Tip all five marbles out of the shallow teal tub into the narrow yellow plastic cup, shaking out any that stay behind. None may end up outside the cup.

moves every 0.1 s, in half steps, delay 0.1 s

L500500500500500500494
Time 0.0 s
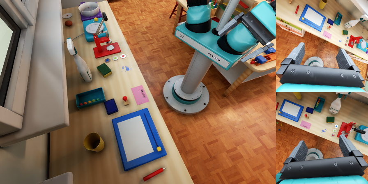C557 R499562423454579460424488564094 L568568333435574486450472582094

L489514498500500496500
L473536495500502489492
L451554495499504485500
L439564497498504484493
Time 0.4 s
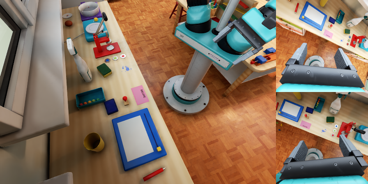C557 R499562423454579460424488564094 L562575332440579487450476583082

L428570501498506482500
L423568505496506484494
L418564509495506487500
L415560512494508489493
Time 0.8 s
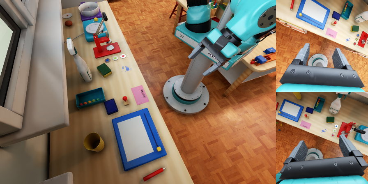C557 R499562423454579460424488565094 L545590333450585487451484586069

L414554517495508491500
L415552519495506493494
L411550520494508496500
L412546522493508498494
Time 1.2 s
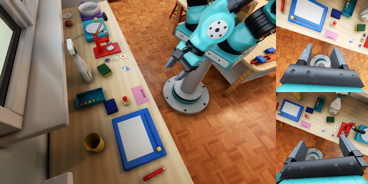C557 R499562423454579460425488565094 L525602336454588486455490589056

L410544523494506500500
L408546523494506502493
L409542525492506503500
L408542528493506505494
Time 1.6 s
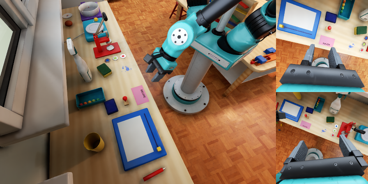C557 R499562423454579460424488565094 L505612342453587484459495591043

L410540527494506507500
L407540526494506507493
L408538528492504507500
L406540528493504509494
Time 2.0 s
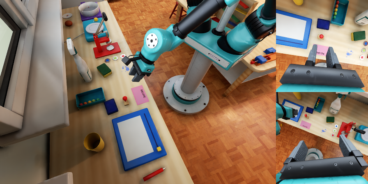C557 R499562423454579460425488565094 L485622348449584481463498593030

L405540526493504511500
L407538526494504513500
L407540526494504513500
L409540525495502515500
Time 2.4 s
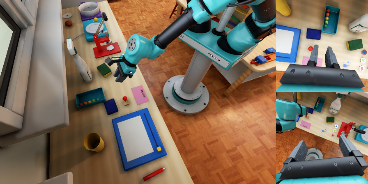C557 R499562423454579460424488565094 L465631354442579479466500594024

L407542526494502517500
L408544523494502517500
L410546521494502517500
L409550519492502520500
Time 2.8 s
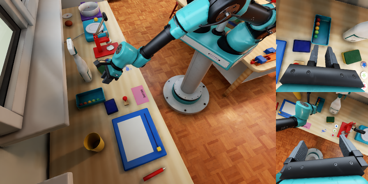C557 R499562423454579460424488565094 L445641359433570477467500595024

L422548514495502521500
L439540508496500518500
L461524504496500512500
L482510502
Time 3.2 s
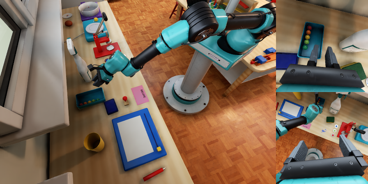C557 R499562423454579460424488565094 L431651362425561475468500595024

L497498497
hold
hold
hold
L488510496
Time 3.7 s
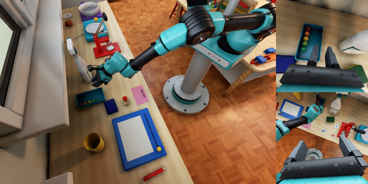C557 R499562423454579460424488564094 L431650362425560474468500595024

L478522493
L475534494500498500500
L475536494
L480540497
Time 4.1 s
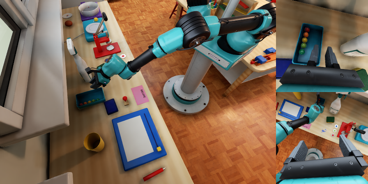C557 R499562423454579460424488564094 L426656360425561474467500595024

L485538495
L490534495
L493528498
L496514500
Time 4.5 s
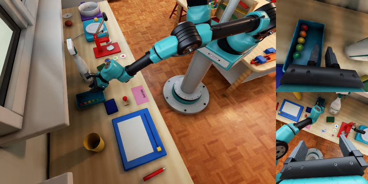C557 R499562423454579460424488564094 L423664360425561474467500594024

hold
L500502500
L500502500500500500476
hold
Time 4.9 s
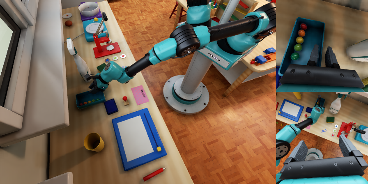C557 R499562423454579460424488564094 L423665359425560474467500594024

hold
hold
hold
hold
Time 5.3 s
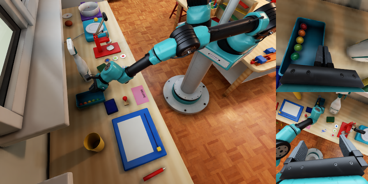C557 R499562423454579460424488564094 L423665359425560474467500594003

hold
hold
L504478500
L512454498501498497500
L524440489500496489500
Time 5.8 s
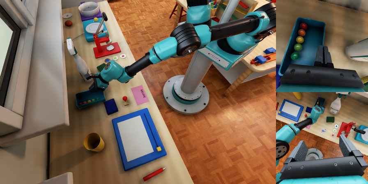C557 R499562423454579460424488564094 L424660359425561474467500594003

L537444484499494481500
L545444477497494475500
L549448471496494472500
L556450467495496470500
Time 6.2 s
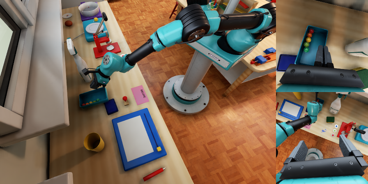C557 R499562423454579460424488564094 L433648354437572470464507593000

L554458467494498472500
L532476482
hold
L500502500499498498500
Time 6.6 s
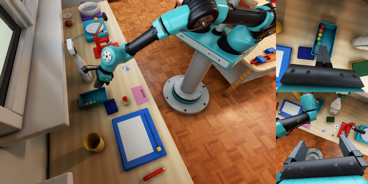C557 R499562423454579460424488564094 L440643350447578468464513592000

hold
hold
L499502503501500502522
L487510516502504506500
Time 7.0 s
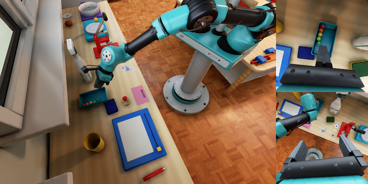C557 R499562423454579460424488564094 L440643351447578468463513592000

L474518527504506511500
L467530531506508517500
L466538530508510521500
L470544524508512521500
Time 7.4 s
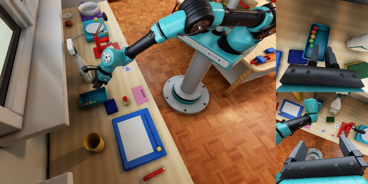C557 R499562423454579460424488564094 L433649357437573474468506594022

L476546515508510516500
L485544506
L491542503501502504500
L493538498
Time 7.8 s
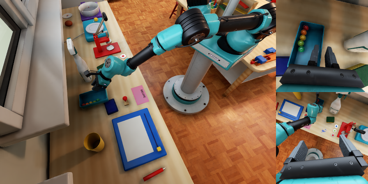C557 R499562423454579460424488565094 L430658359430569479472500596022

L495534498
L496520501
hold
hold
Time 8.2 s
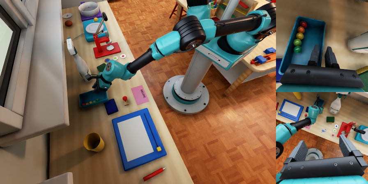C557 R499562423454579460424488564094 L429663359430568479472500596022

L500500500500500500478
hold
hold
hold
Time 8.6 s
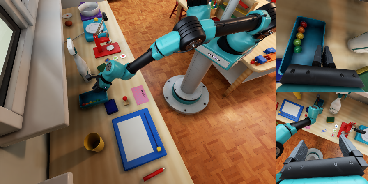C557 R499562423454579460424488564094 L429663359430568479472500596003

hold
hold
L502478499
L508454497499498498500
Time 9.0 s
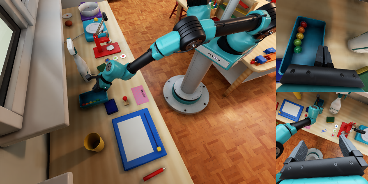C557 R499562423454579460424488564094 L429662359430568479472500596002

L520440490497494492500
L532442482495492487500
L539440473493492481500
L546440468491494476500
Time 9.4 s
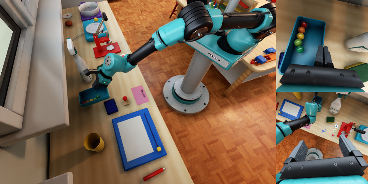C557 R499562423454579460424488564094 L435649355437574474467505594002

L554444461490494474500
L556448456493494475500
L549458459507492485500
L537470467524490495500
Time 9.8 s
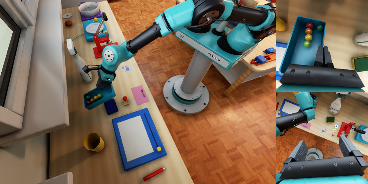C557 R499562423454579460424488564094 L447638347451582471464511593002

L529480474532490501500
L523482481534492505500
L520484480534490506500
L524484474531490508500
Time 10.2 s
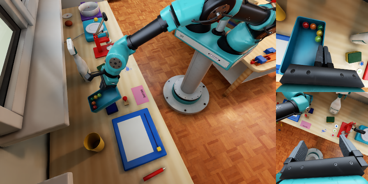C557 R499562423454579460424488564094 L452634342450586490458486590002

L536480455517492505500
L549472435498496501500
L548480429481498494500
L541486432471500490500
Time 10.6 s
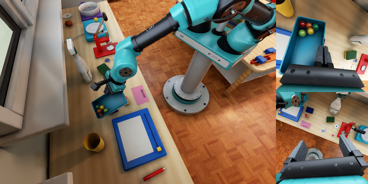C557 R499562423454579460424488564094 L462629329450586488455485588002

L529494445470504483500
L522496456473506478500
L518498463475504473500
L515500467477504472500
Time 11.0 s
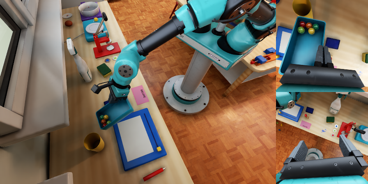C557 R499562423454579460424488564094 L468628319464589472457511590002

L512502470477504472500
L512502468477504472500
L510504469475506473500
L508506465474506476500
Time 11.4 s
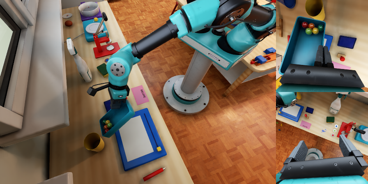C557 R499562423454579460424488564094 L471629311482589457466535587002

L506506464473506478500
L504506458470508481500
L499510456467510487500
L494512455467510491500
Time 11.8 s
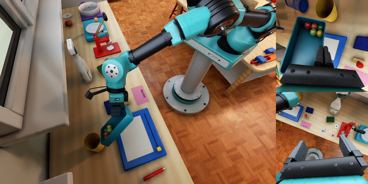C557 R499562423454579460424488564094 L471631301491577437479560577002

L489514459466512495500
L487514458466512500500
L484518461465514504500
L479516465466516506500
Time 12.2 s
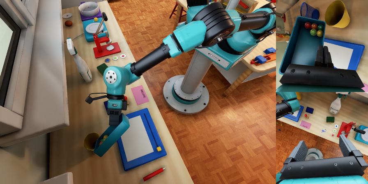C557 R499562423454579460424488564094 L469633293486561422485576563002

L478516470472514506500
L482512479479510508500
L490506489487506505500
hold
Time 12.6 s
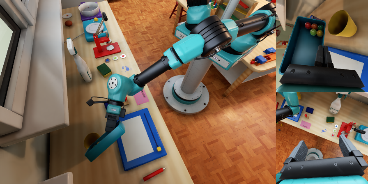C557 R499562423454579460424488564094 L465636289478547415486585551002

hold
hold
L504500492495508498500
L506500487491518493500
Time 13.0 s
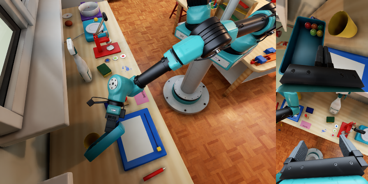C557 R499562423454579460424488564094 L465636288476546414488586549002

L508502482487522488500
L505506485483526487500
L506508483481526488500
L505508483481526488500
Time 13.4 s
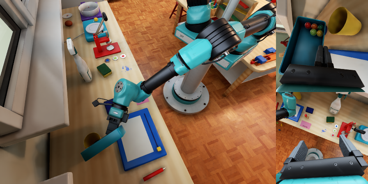C557 R499562423454579460424488564094 L467637284464538415505592539002

L501508487478524487500
L500508489474522488500
L497506492475516490500
L499504496478512491500
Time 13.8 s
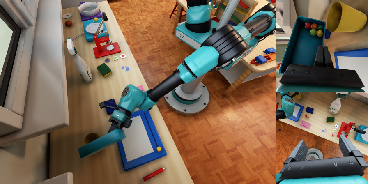C557 R499562423454579460424488564094 L467639282454527416519596521002

L498500501483506494500
L500498500488502496500
L498500501490500497500
L500500500493500498500
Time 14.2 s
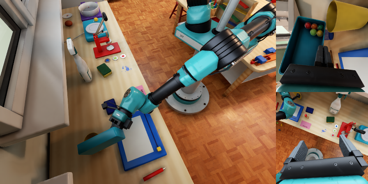C557 R499562423454579460424488564094 L466639282452520414523597510002

L500500500496500500500
L500500500496500500500
L498500501496500500500
L500498500496500500500
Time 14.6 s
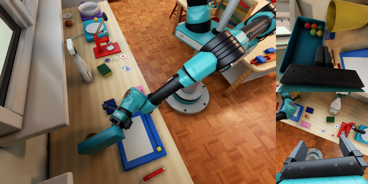C557 R499562423454579460424488564094 L466639282452518414524597507002

L501498502495500498500
hold
L498500501497500499500
L498498501496500500500
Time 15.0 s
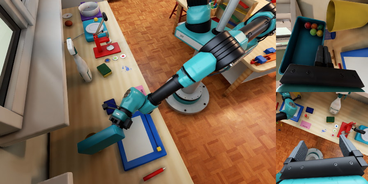C557 R499562423454579460424488564094 L466639282453517413526596504002

L499500503496500500500
L499500503496500500500
L499500503495500498500
L499500503495500498500
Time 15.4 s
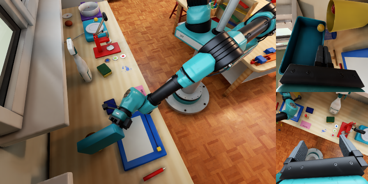C557 R499562423454579460424488564094 L466639283453514413527596501002

L500500504
L500500504496500500500
L498500505495500498500
L498500505495500498500
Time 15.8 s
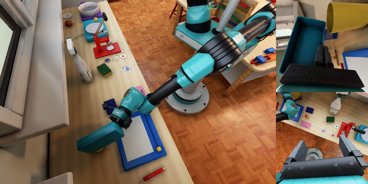C557 R499562423454579460424488564094 L466639284453512412528596498002

L497500503493500498500
L499500503492500496500
L499500503492500496500
L499498503492500496500
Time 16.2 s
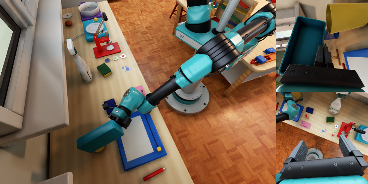C557 R499562423454579460424488564094 L465639285453508412530595493002

hold
L500498500498500501500
hold
hold
L505496526508498504500
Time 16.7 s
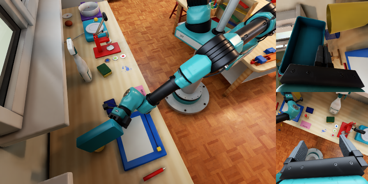C557 R499562423454579460424488564094 L465639285453506412531595490002

L510492556517498506500
L506486585525496510500
L501488600532496512500
L492488612535496515500
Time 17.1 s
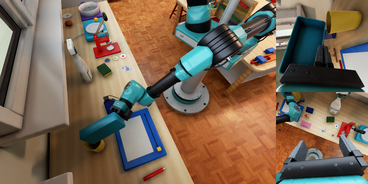C557 R499562423454579460424488564094 L466637299454516413525597505002

L485492608535494515500
L474496603535494515500
L467498595533496515500
L461502591534496517500
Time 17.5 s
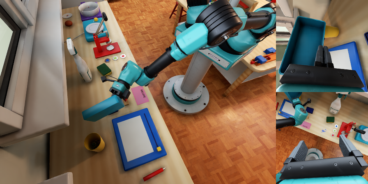C557 R499562423454579460424488564094 L462635321454533418513594531002

L457506584536496517500
L454508577533496515500
L452512571532496516500
L450516566534496517500
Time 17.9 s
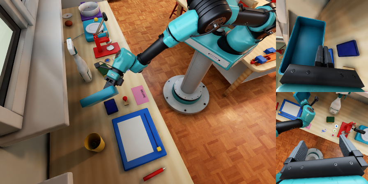C557 R499562423454579460424488564094 L452637339451547427500584554002

L449518559534496517500
L449522553532496518500
L449526547533496520500
L453528539533496520500
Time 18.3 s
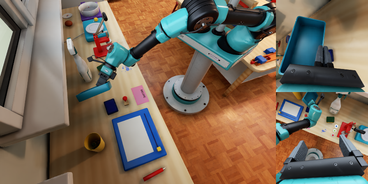C557 R499562423454579460424488565094 L441641352446558438488567573002

L454530532533496520500
L457534527533496520500
L460534523533496520500
L466534517530496519500
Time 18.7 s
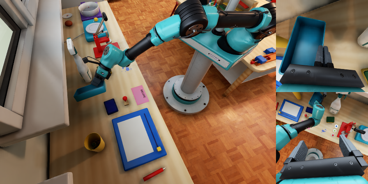C557 R499562423454579460424488564094 L431648359439563452477544587002

L468534512531498521500
L474532510533498520500
L479528506531496521500
L481534505528496519500
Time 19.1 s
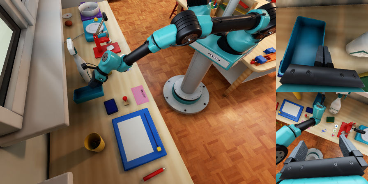C557 R499562423454579460424488564094 L424655361430563466470517594002

L485540501525498516500
L492540501514500510500
L498534501
L500520500
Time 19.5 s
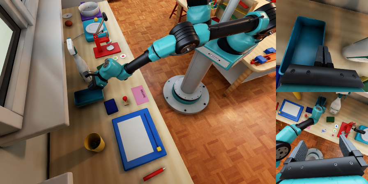C557 R499562423454579460424488564094 L422664362425560474467500595002

L499506498500500500500
hold
hold
L498500501501500502520
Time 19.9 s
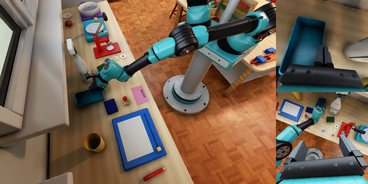C557 R499562423454579460424488564094 L422665362425561474467500595002

hold
hold
hold
L500496500
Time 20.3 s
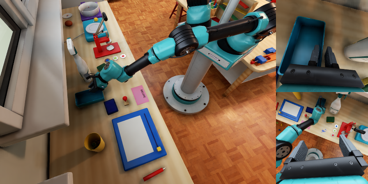C557 R499562423454579460424488564094 L422665362424560474467500595022

L504480500
L511460502
L524438508
L537428514499500498540
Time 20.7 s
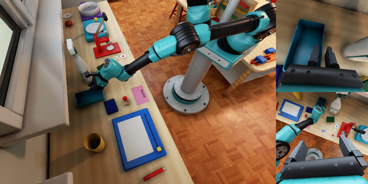C557 R499562423454579460424488564094 L423659362424560474467500594022

L549424516499500498540
L556434518502500499540
L550448515502500499540
L539466513500500500540
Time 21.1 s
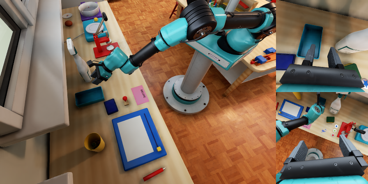C557 R499562423454579460424488564094 L434643366424560474467500594048

L524482506500500500540
L509494501499500498532
hold
hold
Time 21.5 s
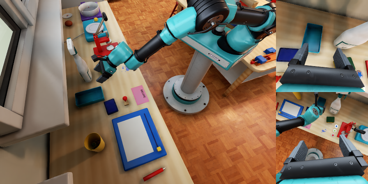C557 R499562423454579460424488564094 L438640367425560474467500594084

hold
hold
hold
hold
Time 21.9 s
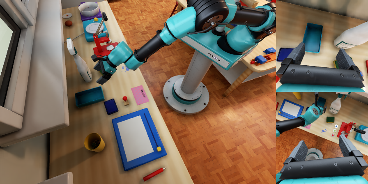C557 R499562423454579460424488564094 L438640367425560474467500594094

hold
hold
hold
hold
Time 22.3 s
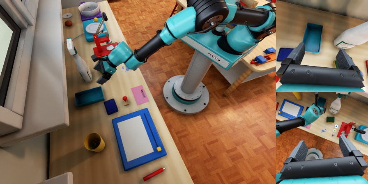C557 R499562423454579460424488564094 L438640367425560474467500594094

hold
hold
hold
hold
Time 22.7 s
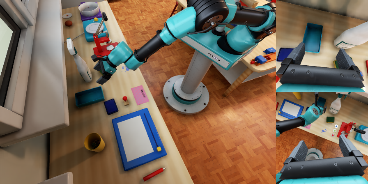C557 R499562423454579460424488564094 L438640367425560474467500594094

done
